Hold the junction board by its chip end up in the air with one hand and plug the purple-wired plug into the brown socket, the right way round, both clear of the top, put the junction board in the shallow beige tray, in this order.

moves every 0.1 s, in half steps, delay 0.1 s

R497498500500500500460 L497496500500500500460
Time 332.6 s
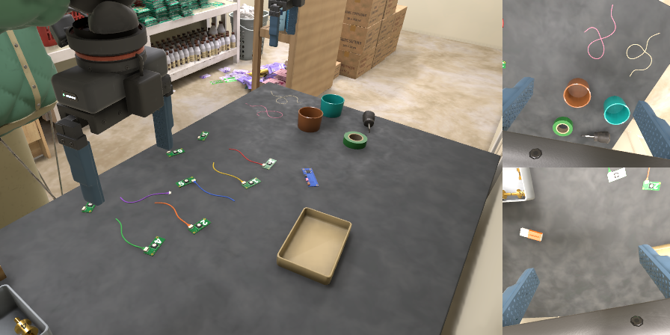C536 R466566339500600500545500589110e345529304 L523576498500600500545500589110e469539611

R500498503500504500460 L493498496500496500460
R503502509500512500460 L487500490501490501460
R513506518500524500460 L477504480503478506460
R521512530500538500475 L469506469504466510462
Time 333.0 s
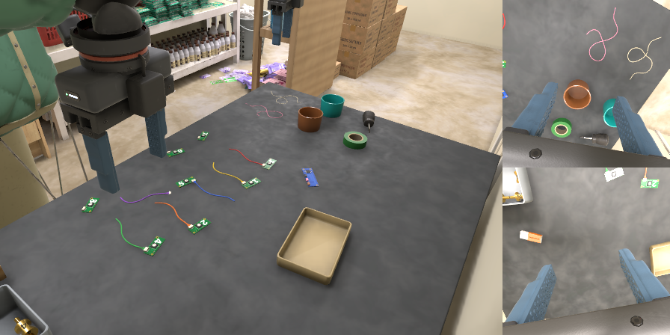C536 R467567340500600500551500586060e346529304 L521576496499600501540500591051e469539611

R528514537500548500500 L462510462503458511500
R529516541500554500500 L456512459501452513500
R531516543500556500500e549498521 L454514456501450516500e520498463
R531518543500558497500e551498523 L452514454501450516500
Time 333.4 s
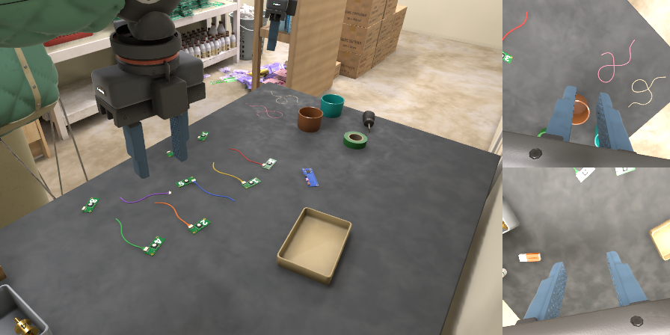C536 R474570348499600500577501564045e353528307 L514579489490599501510500599024e472539606

R531516543500556497500e552500524 L454512453500450514500
R528516540500554500500e554502526 L455512455499450513500
R531516543500556500500e555504527 L454512453496448513500
R531516543501556499500e552502527 L456512453494450514500
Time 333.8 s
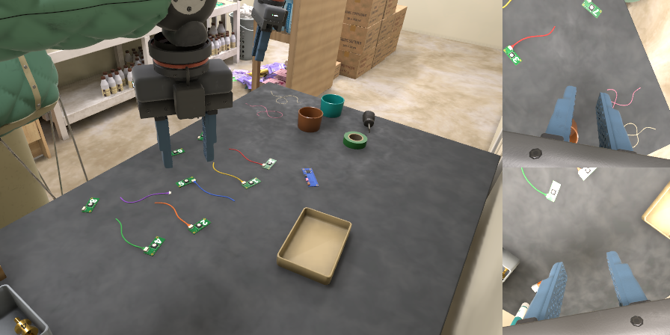C536 R481574356499600500596501528045e361527311 L505582479480598495474499597024e475539602

R529516544501556499500 L455512452493450513500
R529516541499556499500 L456512450493450513500
R529518541499556499500 L456510450490450513500
R531516543500556500500 L458512449489450511500
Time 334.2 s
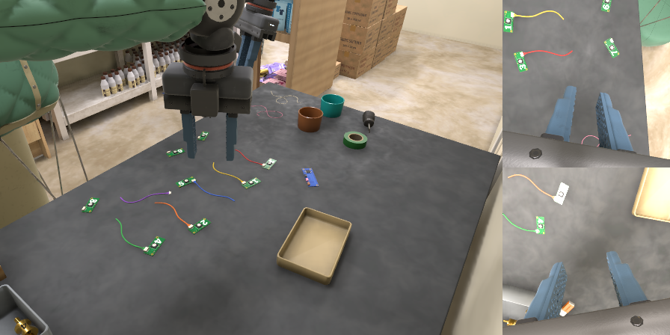C536 R488578365500600500599500488045e369526316 L497586469475595483441500581024e476540600

R531516543501556499500 L459512450490450510500e506508492
R532516541501556499500 L458512449489448508500e504506493
R531518540500556500500 L458510449487448507500e504508493
R529518541500556500500 L459512450487450507500e504508496
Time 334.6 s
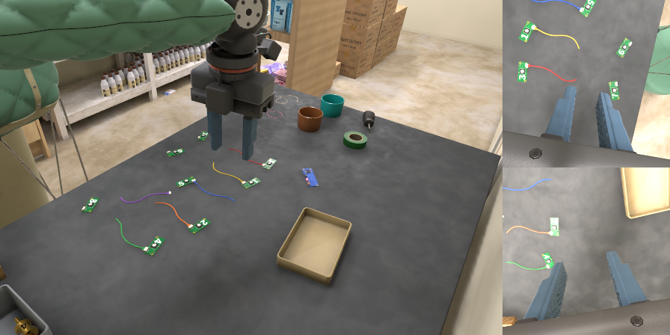C536 R495582374500600500586501450045e377526321 L488589459478592467416500555024e476541601

R531516543499556499500 L462512450486450506500
R531516543499556499500 L462512450484450504500
R531516543500554500500 L463510452484450504500
R529516541501554499500e549504541 L465510453484450501500
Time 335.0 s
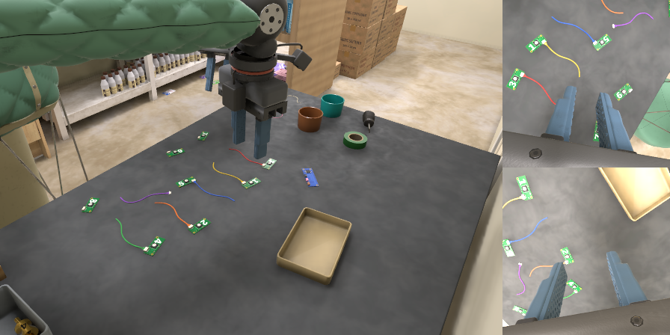C536 R502586383499600500560500420045e386525328 L481592449489587452402500522024e476542601

R531516543500556497500 L463512452486448500500
R531514543499556499500 L463512452484448499500
R529516541500556500500 L466512455486450497500
R531518540500556500500 L466514455486450497500e526502441
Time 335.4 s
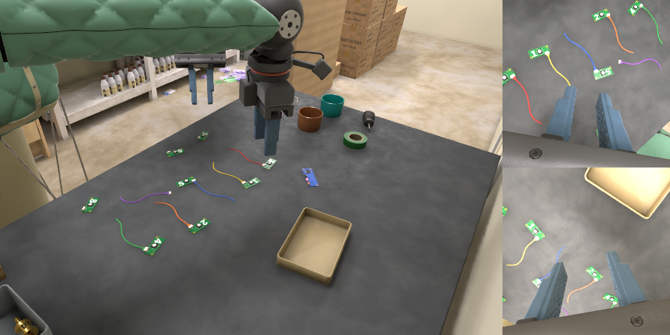C536 R509590392499600500524500403045e394524335 L475595439509582443401500485024e478541596

R532516541500556500500 L466512455487448496500
R531516543499556499500 L466510455486448494500
R529514541500554497500 L466510457487450493500
R529516541501554499500 L465512459489450491500e536522394
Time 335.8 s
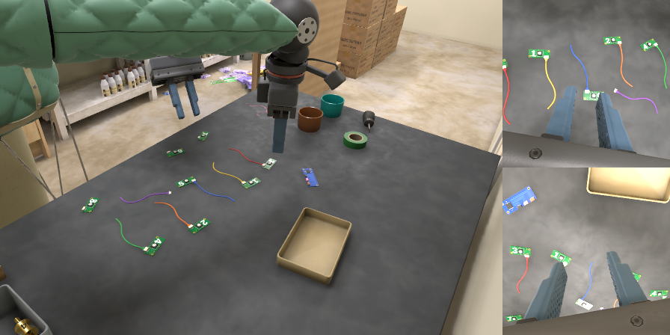C536 R516595401499600500483499401045e402525344 L468598430532575443413500451024e483542583

R529516541500556500500 L466514457489448491500e533524374
R529518541500556500500 L465516459489448489500e530528366
R531524543499554499500 L466524463492450489500e523534362
R531536543499556499500 L465532462493448487500e518540350
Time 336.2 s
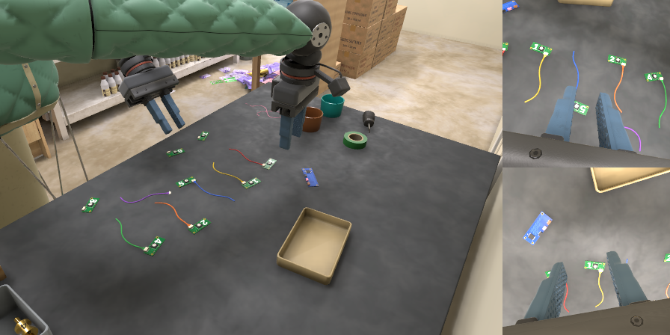C536 R523599410499600500446500416045e409526352 L462602421556568453436500423024e490546559

R531544543500556500500 L466538463493448487500e506538344
R531550543501556499500e545536560 L463542463494448486500e495516336
R531550543500556497500 L462544464497448486500e485490334
R529548541499554499500 L461546466497450486500e470474330
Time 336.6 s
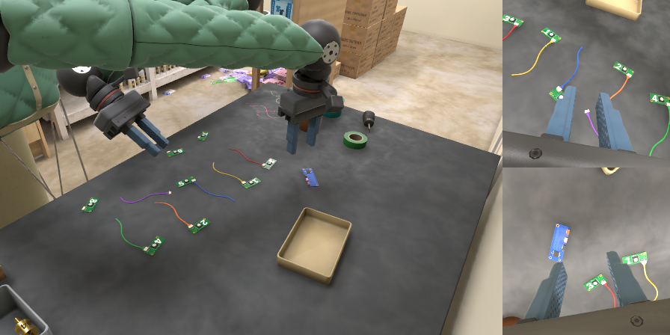C536 R530609419499600500417500444045e416530363 L455610414575560475468500405024e492552526

R527548541500554500500 L461546469497452486500e461476341
R528546540501552499500 L465540470500454486500e456468356
R522538534500542497500 L469534477501462490500e451458377
R514526523499528499500 L479520484501474493500e457452411
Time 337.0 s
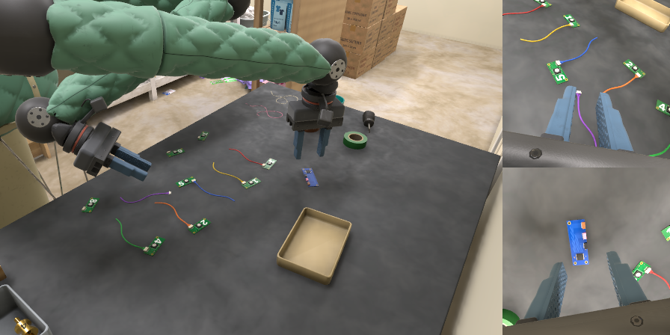C536 R537620427499600501402500480045e423535373 L448620407585552501501500400024e484545492

R506508511499516499500 L487508493500484497500e475468455
R500504508 L493504499e492492486
hold
R500496500
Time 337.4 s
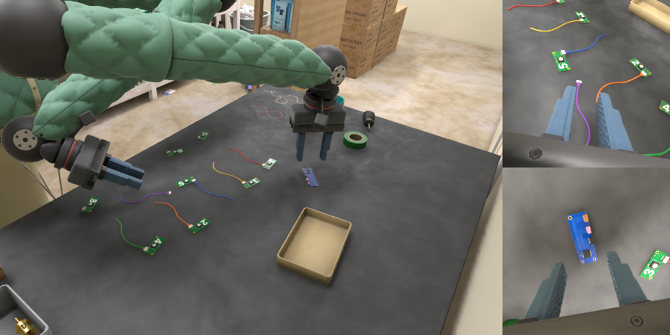C536 R538622429500600500401500490045e426537378 L446622406586550510511500401024e477538479

hold
hold
R497494500
R494492500 L496496499
hold
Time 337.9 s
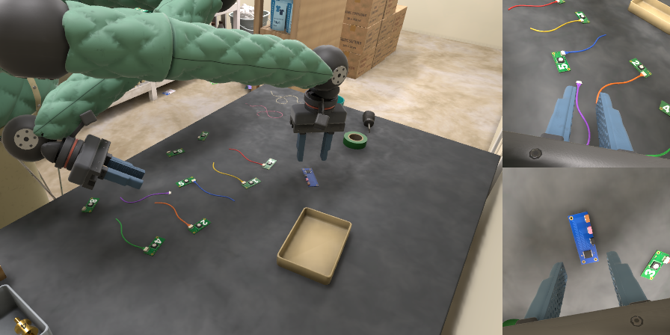C536 R538623429500600500401500490045e426537378 L446622406586550510511500401024e477538479

L496496501
hold
hold
R499502501500500500489 L504500501500500500493e501492504
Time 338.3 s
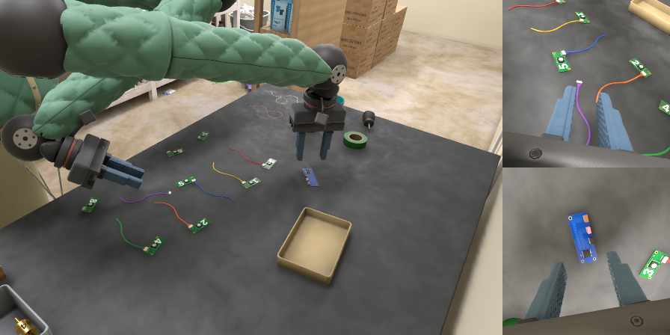C536 R538622429500600500401500490045e425537377 L446622406586550510511500401024e477538479

R497510500 L513504504e497480503
R497520500 L527512507e496468504
R497528500 L535520510501498499500e494460503
R499532501 L544522513501496499500e493460501
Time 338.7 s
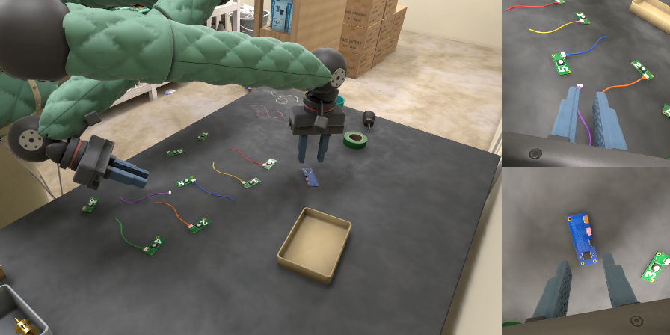C536 R538625429500600500401500489034e426538378 L449624406586550509511500401017e477533479

R500532500 L544524513e500482508
R499524499 L535520510500498500500e508504514
R497518500 L523518509e510516513
R497510500 L510514504e506516503
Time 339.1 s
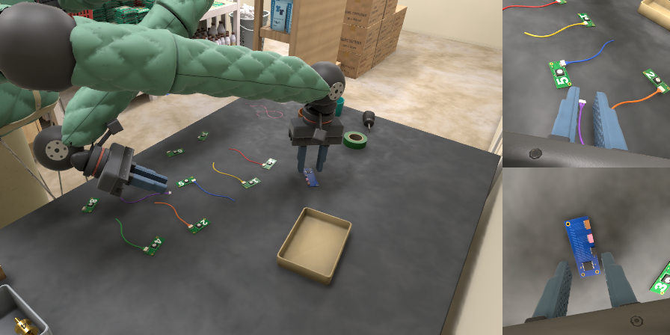C536 R538632429500600500401500489034e426542378 L458629409586549512513500401017e476528480

R497508500 L501510501e504516501
L499506499
R497502500 L497504500
R497498500
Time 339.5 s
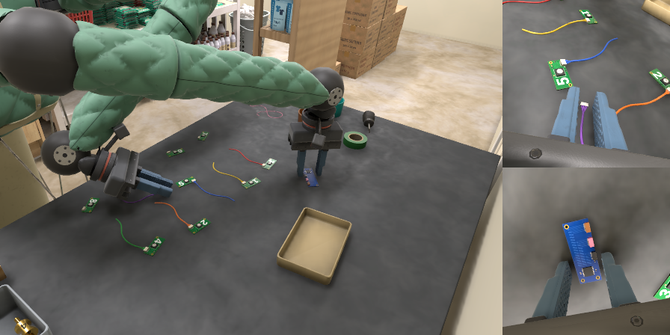C536 R538634429500600500401500489034e427544378 L459632409586550512513500401017e476530481

hold
hold
hold
L497498500499500501500
hold
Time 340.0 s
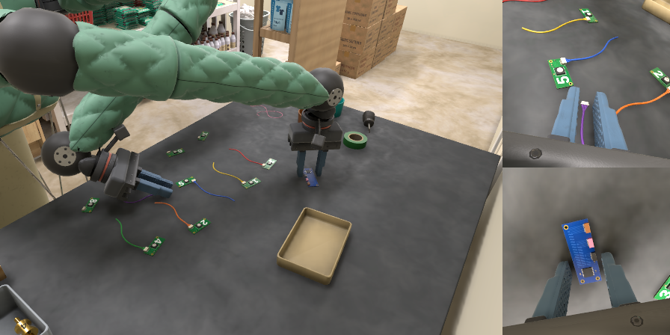C536 R538634429500600500401500489034e427544378 L459632409586550512513500401017e476530480

hold
R497498500500500500466 L500498500500500500483
hold
hold
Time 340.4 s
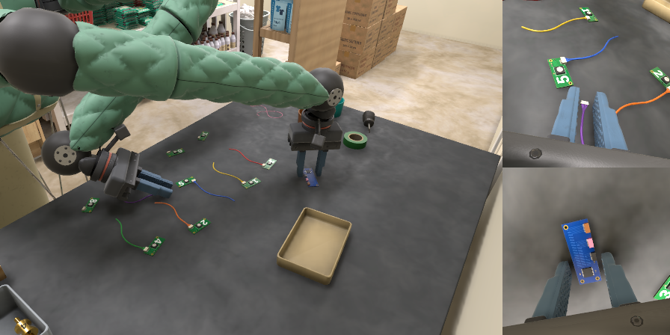C536 R538634429500600500401500489029e427544378 L460632409586550511513500401015e477530481

L497498500
hold
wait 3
R496490499 L500490500
R492480497 L504482499
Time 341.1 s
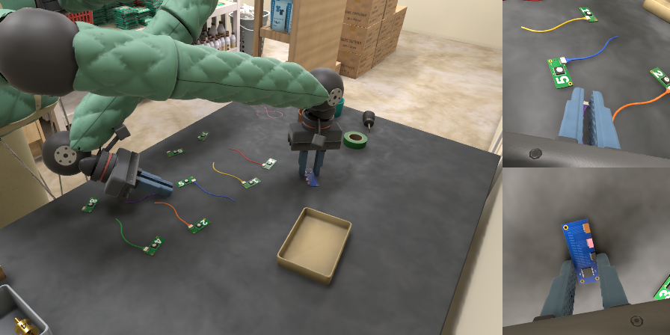C536 R538634429500600500401500489024e427544378 L460632409586550511513500401008e477530481

R484462493 L511468497
R477446489501500501500 L517456494500502500500
R463438480503504503500 L528448492504508504500
R446440471507510507500 L543442486510514507500e504452541
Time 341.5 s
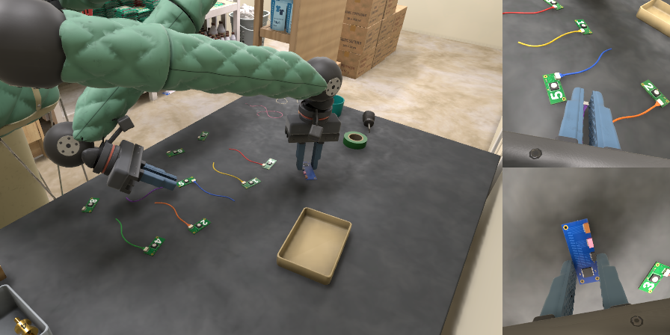C536 R535626427499600500401499490024e425539375 L463625408586551510512500401008e477526484

R429444463511516509500 L554440483513520510500e505446554
R418450457515520513500 L560440481514524511500e504450555
R413452451517522514500 L565444481515526513500e507458561
R414454453517522514500 L564446479518526513500
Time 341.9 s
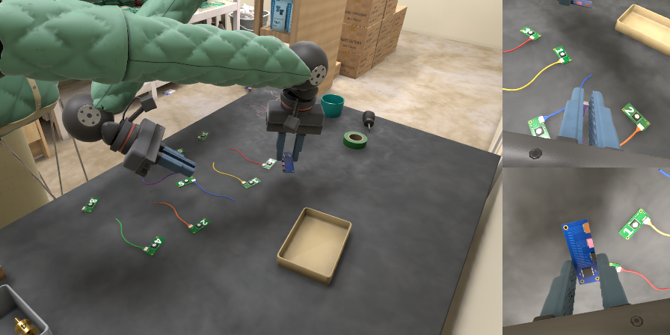C536 R521616419494599509400494501024e415531360 L475614405582556503497510401008e477514494

R418458457517520511500 L561454482517524511500
R427460463516518510500 L557460486513520507500
R444468471511514509500 L551474489507512504500
R465480484508508506500 L540486492e504506507
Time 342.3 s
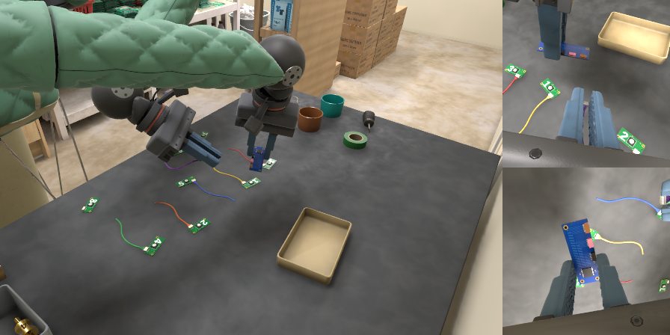C536 R505608411489597521402486514024e402528343 L488605401578562497481520404008e478506505

R483490494 L527496496
R493496499501502501500 L516498499
L507498501
hold
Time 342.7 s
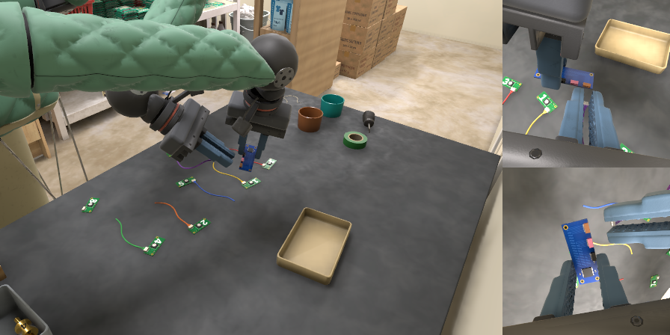C536 R502606409488596524403483516024e398527339 L493605400578562497480521404008e478506507

hold
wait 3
R499498504
R500498506
hold
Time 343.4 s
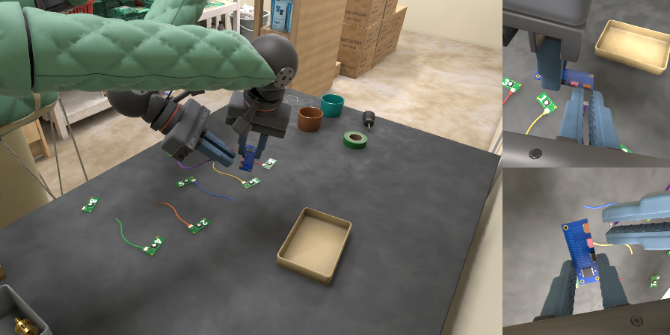C536 R502606409488596524403483516024e398527339 L493605400578562497480521404008e478506507

hold
L497496503
hold
L504498501501500501500
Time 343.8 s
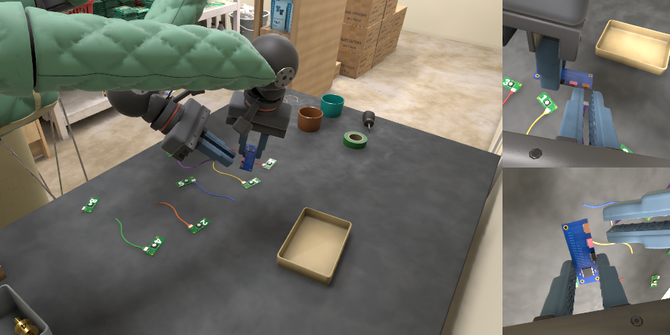C536 R502606409488596524403483516024e398527339 L493604400578562497480521404008e478506507

L510500501503498503500
L513500501501498504500
L513500501501498504500
L511498500
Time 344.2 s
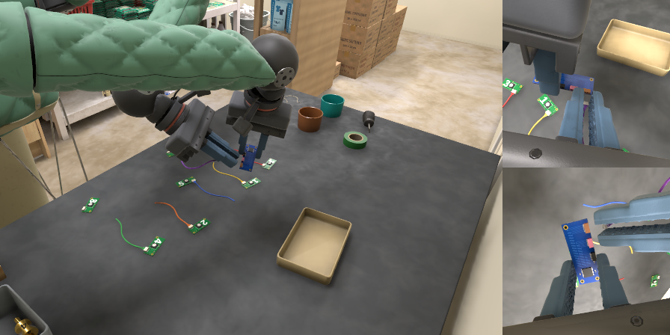C536 R502606409488596524403483516024e398527339 L495605400577564499480521404008e479506508

L508498500
L506498500
L504498501
hold
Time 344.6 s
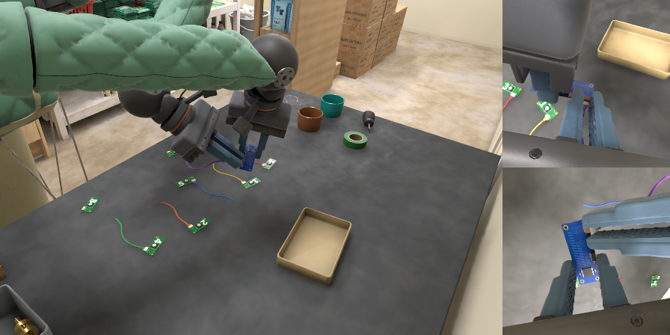C536 R502606409488596524403483516024e398527339 L497605400576565499481522404008e479507508

hold
hold
L499498501
L500498500
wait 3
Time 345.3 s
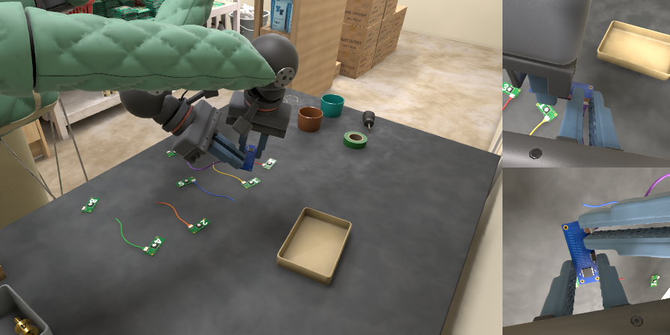C536 R502606409488596524403483516024e398527339 L498605400576565499481522404008e479507508

hold
L500498500
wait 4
L501498501500498497500
L501496501497502483500
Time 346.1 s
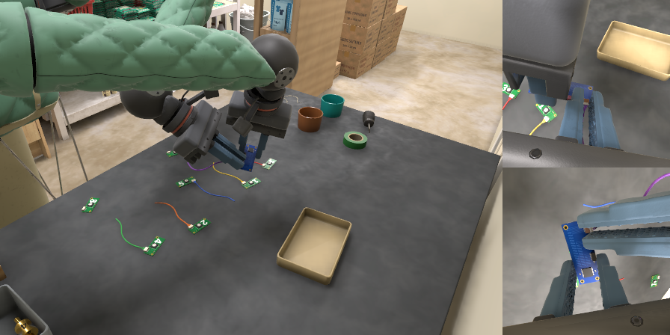C536 R502606409488596524403483516024e398527339 L498606400576565499481522404008e479508508

L501496501495506469500e493504467
L499496501492508460500
L497496500490508456500
L497496500492510455500
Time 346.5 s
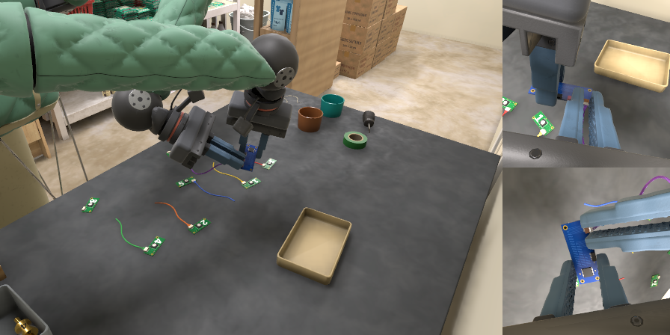C536 R502606409488596524403484516024e398527339 L498605400588546494482522404008e478506504

L499496501493510456500e488514448
L499496501492510458500
L499496501493508462500
L500498503497502489500
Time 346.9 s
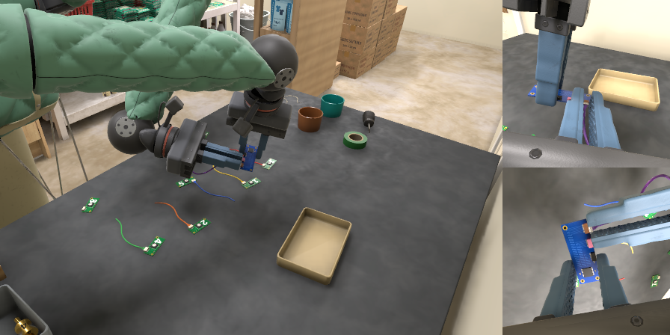C536 R502607409488596524403484516024e398528339 L498605399597517485482522404008e475507495

L501498501501496513500
L503498503503496517500e507504513
hold
L500498503
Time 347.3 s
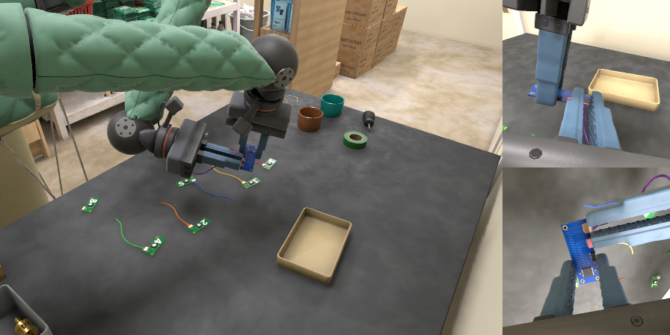C536 R502606409488596524403484516024e398528339 L498605399597521486482522404008e475507494

hold
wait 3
L499496501
L499496501500500500510
L499496501500500500506
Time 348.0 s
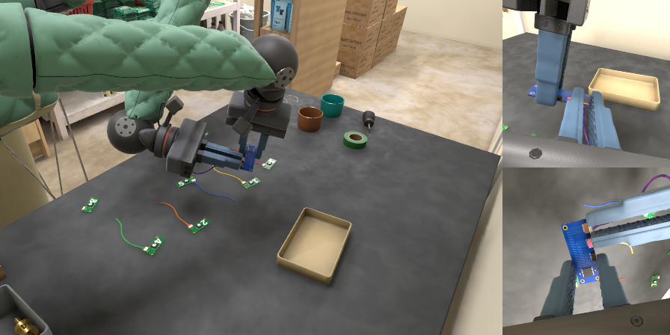C536 R502606409488596524403484516024e398528339 L498605399597521486482522404008e475507494

hold
hold
hold
L494494503
L491492503
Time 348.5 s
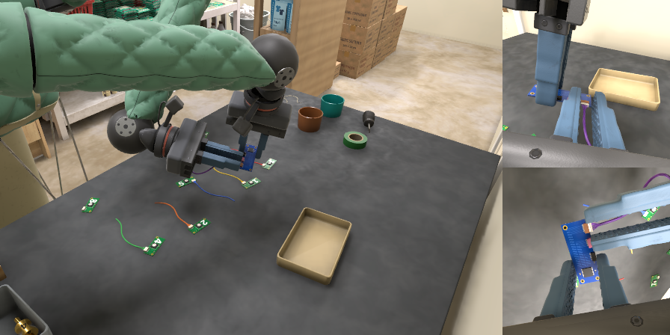C536 R502606409488596524403483516024e398527339 L498605399597521486482522404014e475507494

L490492501
L491494503
hold
hold
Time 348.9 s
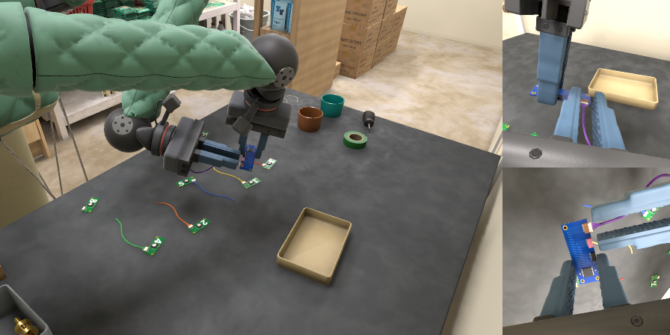C536 R502606409488596524403483516024e398527339 L496604400597521486482522404014e474506494

L499496501
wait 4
L499498501500500500494
hold
hold
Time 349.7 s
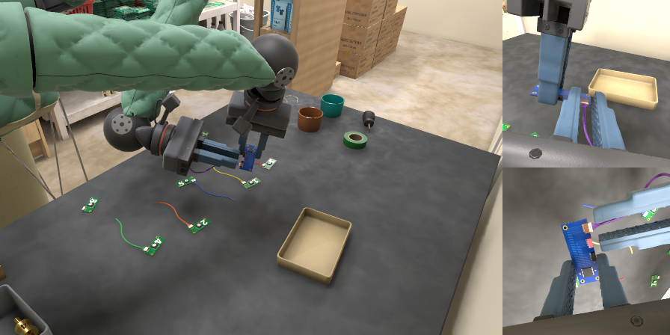C536 R502606409488596524403483516024e398527339 L496604400597521486482522404014e474506494

hold
L497498503500498503500
L497498503497496508500
L500500503499496510500
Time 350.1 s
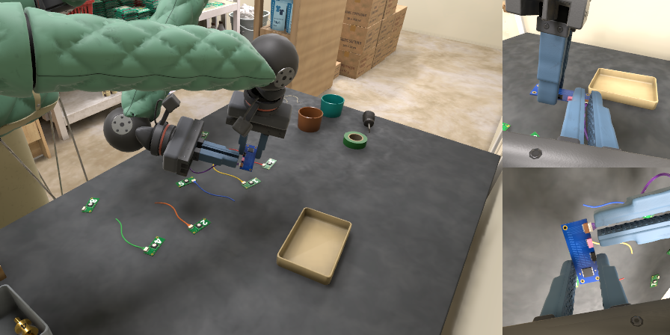C536 R502606409488596524403483516024e398527339 L496604400597522487482522404005e474506494

L503502503
hold
L500500503
hold
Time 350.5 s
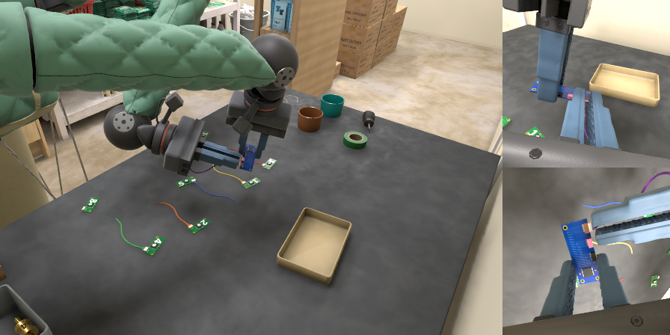C536 R502606409488596524403483516024e398527339 L496605400596526488483521404005e475507496

L499498501
hold
hold
hold
hold
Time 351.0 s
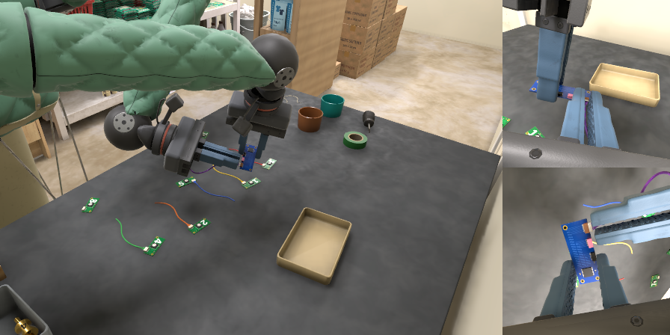C536 R502606409488596524403483516024e398527339 L496605400596526488483521404005e475507496

L501498501
L504498501
L504498501
L506498503
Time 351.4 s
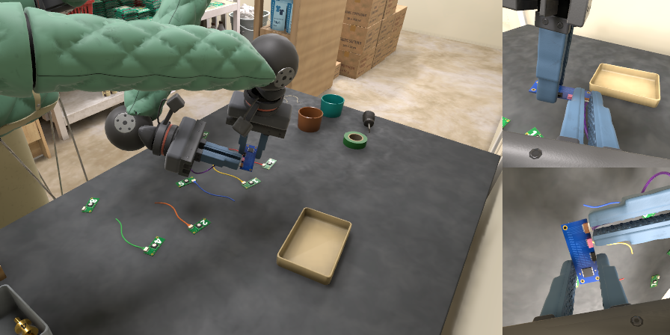C536 R502606409488596524403484516024e398527339 L497605399596526488483521404006e475507496

L507498501
L507498501
L507498501
L507498501
L507498501
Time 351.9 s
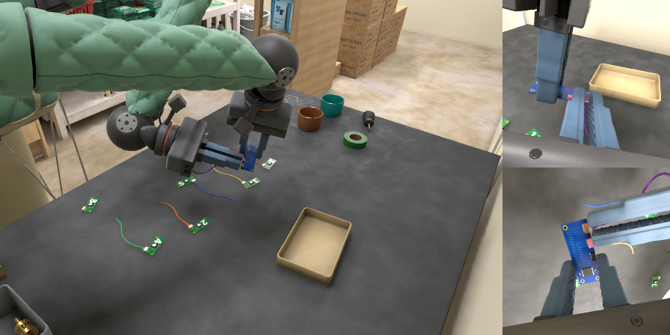C536 R502606409488596524402484516024e398528339 L498605399596526488483521404006e476507496

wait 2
L510498501
L513500501499498499500
L513500501499496499500
L513500501
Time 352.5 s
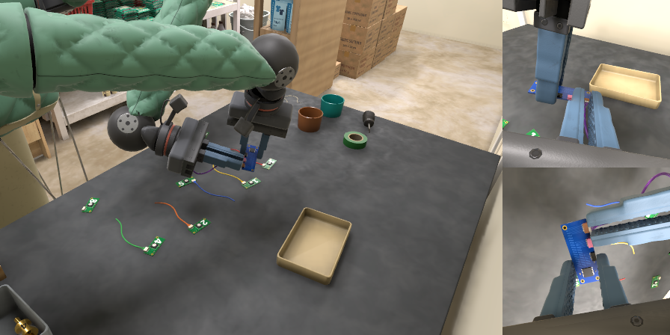C536 R503606409489597524402485515024e398528339 L498605399596526489483521404006e476508496

L514498500501496499500
hold
L513500501
hold
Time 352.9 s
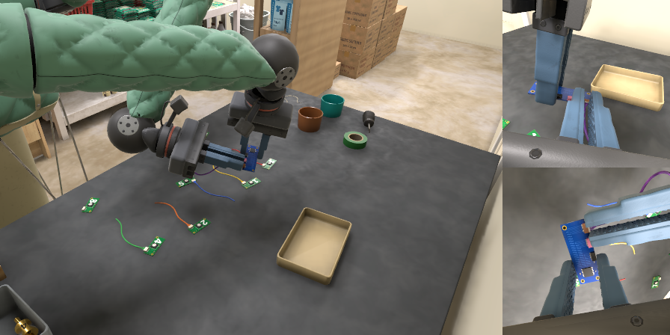C536 R503607409489597524402485515024e398528339 L499605399596526491485521403006e476508495

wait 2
L506498503499500499500
L501496504499502499500e503506500
L499496504499504499500e501504499
L497496503500504500509
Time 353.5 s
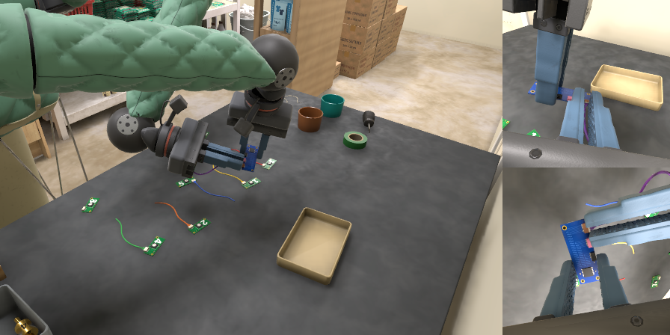C536 R503606409488596524402484515024e398528339 L498605399596526490484521403006e476508495

hold
L500496503
hold
L499496501499500501507
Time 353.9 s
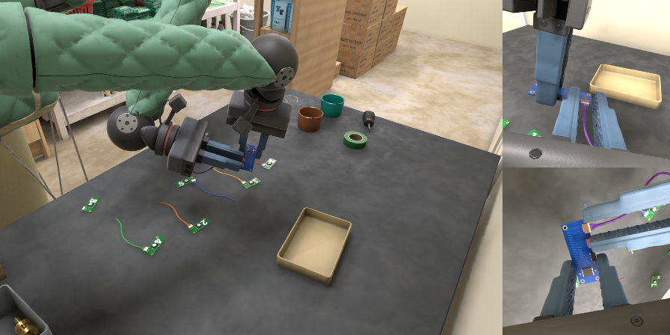C536 R502606409488596524403484516024e398527339 L498605399596526489483521404015e475507496

L494496503500498508500
L489494503503496517500
L484490501506494528500
L482488501505492537500
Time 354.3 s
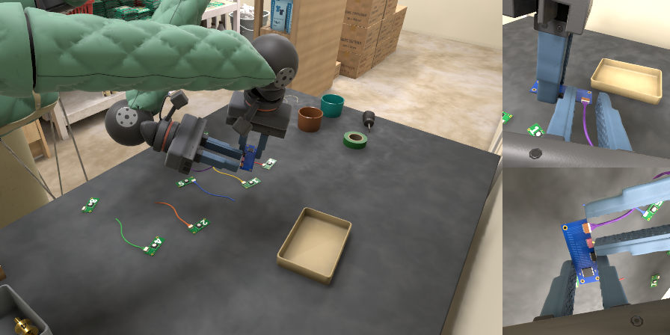C536 R502606409488596524403483516024e398527339 L497605400594534491483521404022e476507498

L483488503507490541500e511504531
L484490504507492538500e510506524
L487490501504496524500
hold
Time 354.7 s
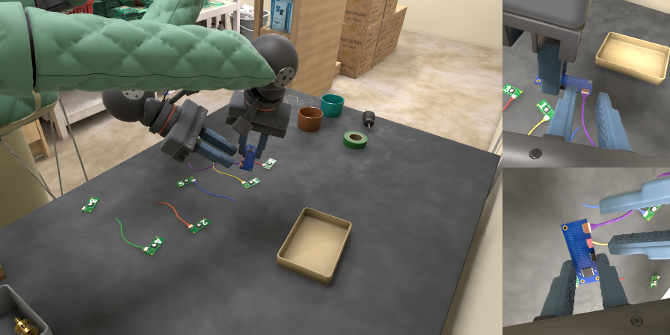C536 R502606409488596524403483516024e398527339 L493603400582558498483521404022e477505504

hold
hold
R507500493499494499500 L497490500500500506518
R518502482496486496500 L493480501500500514500
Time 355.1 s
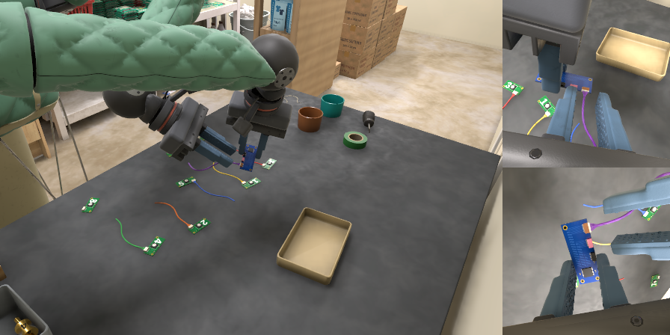C536 R502606409488596524403483516024e398527339 L493603400580559499483521404022e478505505

R537510463492474494500 L486472514500500523500
R555514448489464491500 L477472534500500528500
R570520437487456487500 L470482563500500528500
R572520434487452484500 L464492586500500525500e514506585
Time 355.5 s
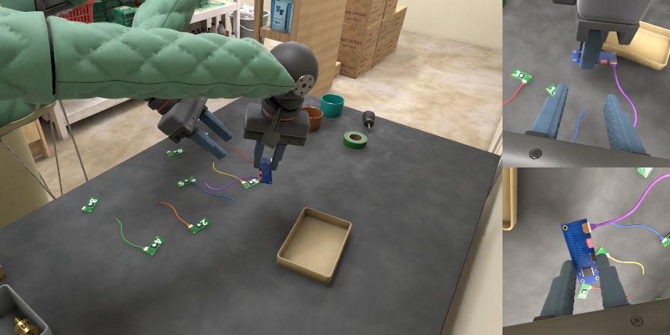C536 R511609400488598516401488496024e402530342 L490598404570572499480518404040e479504514

R572524431489450483500 L463498596500500523500e512506592
R571528435489452483500 L466498587500500520500
R565534438492456483500 L473500566501500516500
R557540447493462484500 L481500541501498510500
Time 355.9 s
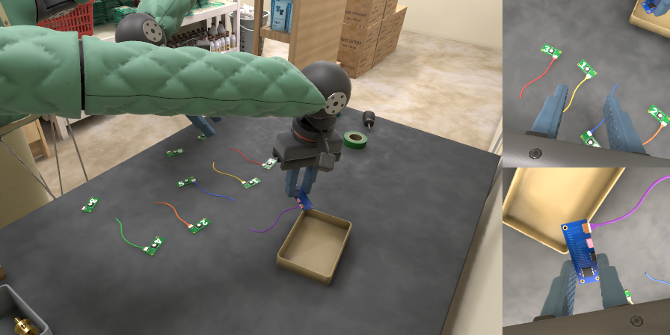C536 R527615387495600506407497463024e408536348 L483598422558582498477514404040e481503533

R543532458496472487500 L490500518
R526520472497482491500 L494498506501500501500
R511506486
hold
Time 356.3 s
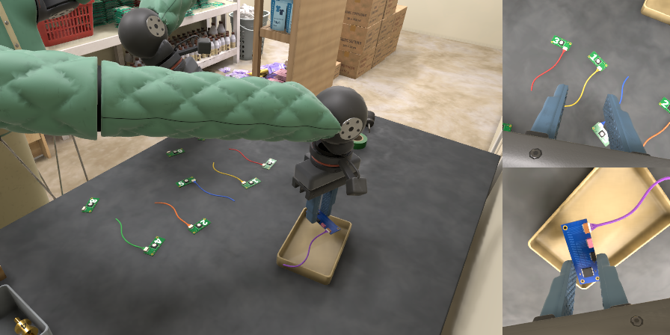C536 R535622379501600503415502447024e411542351 L482598426555583499477514404040e481504539

R496496501499500499500
hold
hold
L499498499
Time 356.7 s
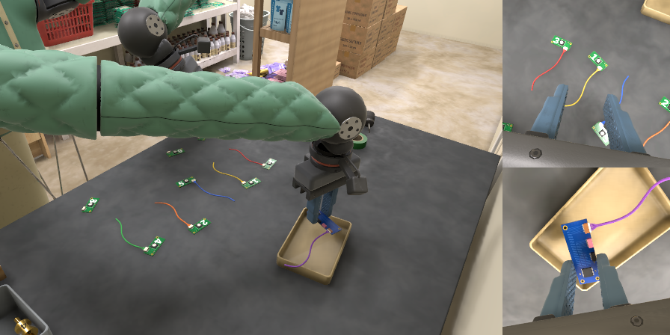C536 R535622379502600502415503447024e411542351 L482598426555583499477514404040e481504539

hold
hold
R494496497 L496496496
hold
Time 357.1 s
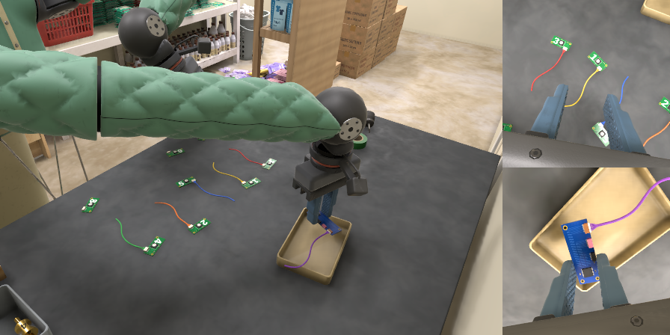C536 R535622379502600502415503447024e411542351 L482598426555583499477514404040e481504539

R497496497
L497498500
hold
hold
R496502501
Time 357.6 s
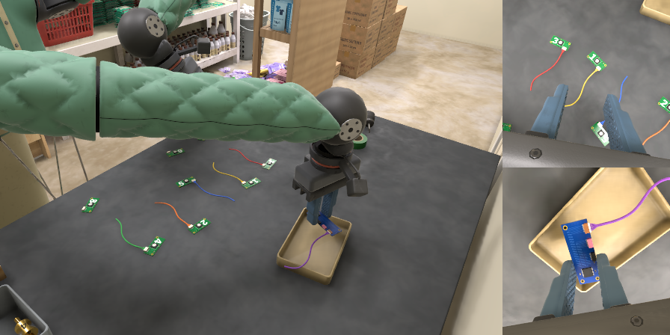C536 R535622379502600502415503447024e411542350 L482598425555583499477514404040e481504539

R494510500
R493524499
R493534499
R493538499
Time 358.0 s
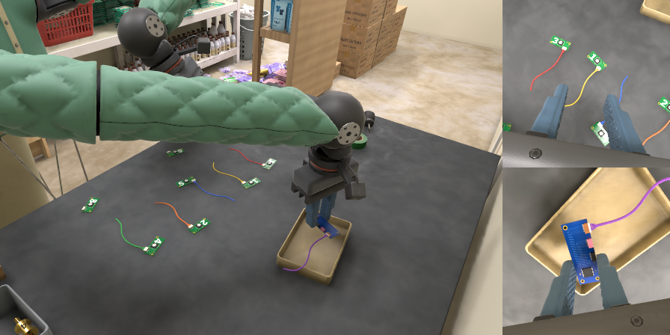C536 R534624379502600502415503447024e411544350 L482598425555583499477514404040e481504539

R496532499
R496520499500502500500
R494512500
R497506500
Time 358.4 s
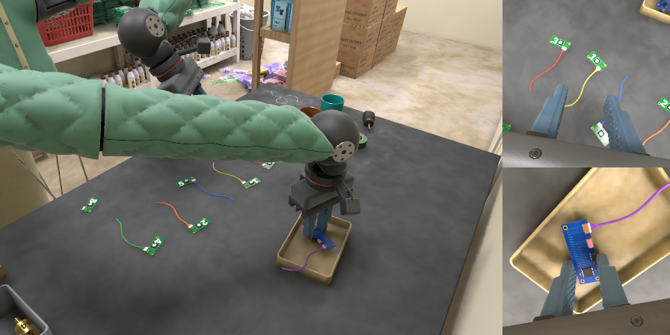C536 R534632379501600503415503447024e411548350 L482598425555583499477514404040e481504539

R497502500
hold
hold
hold
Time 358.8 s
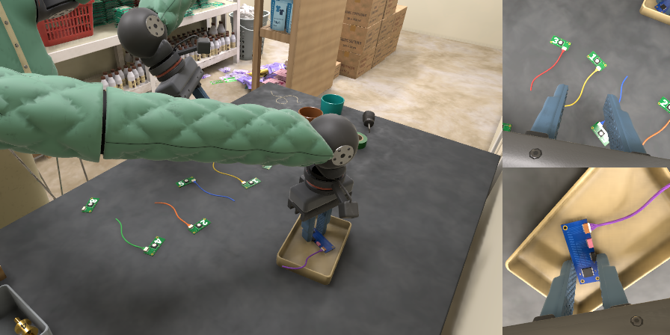C536 R534633379501600502415502448024e411548350 L482598425555583499477514404040e481504539

hold
R497496500500500500512
hold
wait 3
R497488500
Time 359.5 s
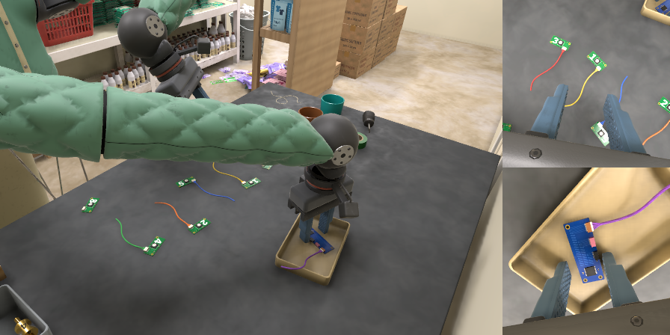C536 R534633379501600502415502448036e411548350 L482598425555583499477514404040e481504539

R497478500
R497462500
R494446500
R493430501e503476511
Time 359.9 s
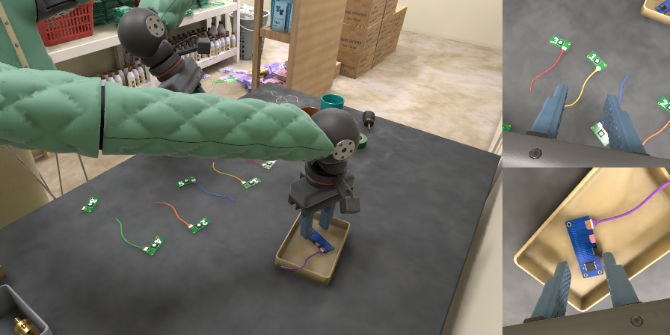C536 R534629379501600502415502448036e411546350 L482598425555583499477514404040e481504539

R491420503
R486416506
R482418507
R484438504
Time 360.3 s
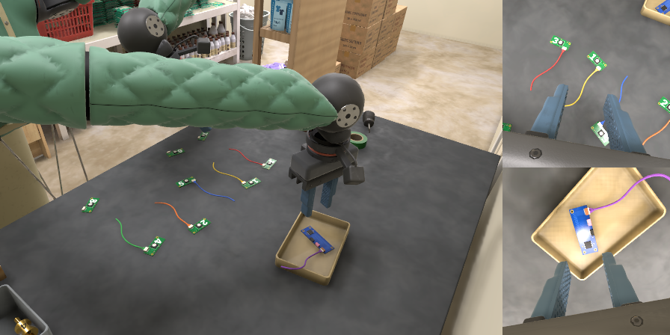C536 R532614379501600502415502448036e409537349 L482598425555583499477514404040e481504539

R489460506
R494482503
R497492500
R497496500
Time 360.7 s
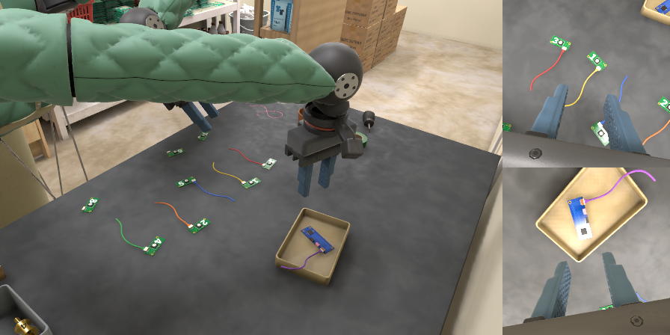C536 R530605380501600502415502448036e407533347 L482598425555583499477514404040e481504539

hold
hold
hold
hold
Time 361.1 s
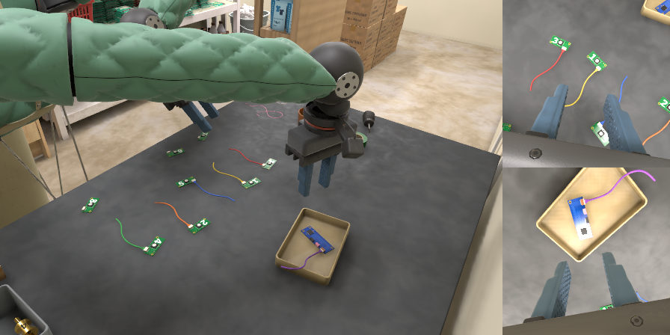C536 R530605380501600502415502448036e407532347 L482598425555583499477514404040e481504539

hold
hold
hold
hold
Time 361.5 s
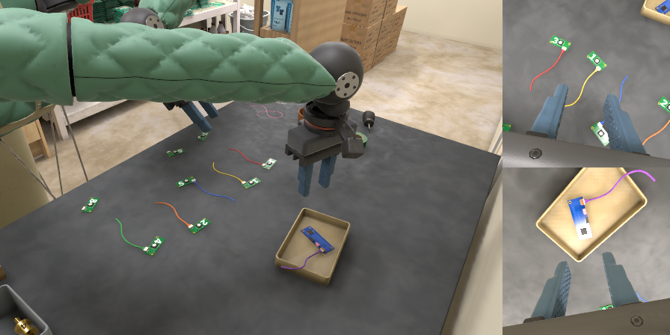C536 R530605380501600502415502448036e407532347 L482598425555583499477514404040e481504539

done
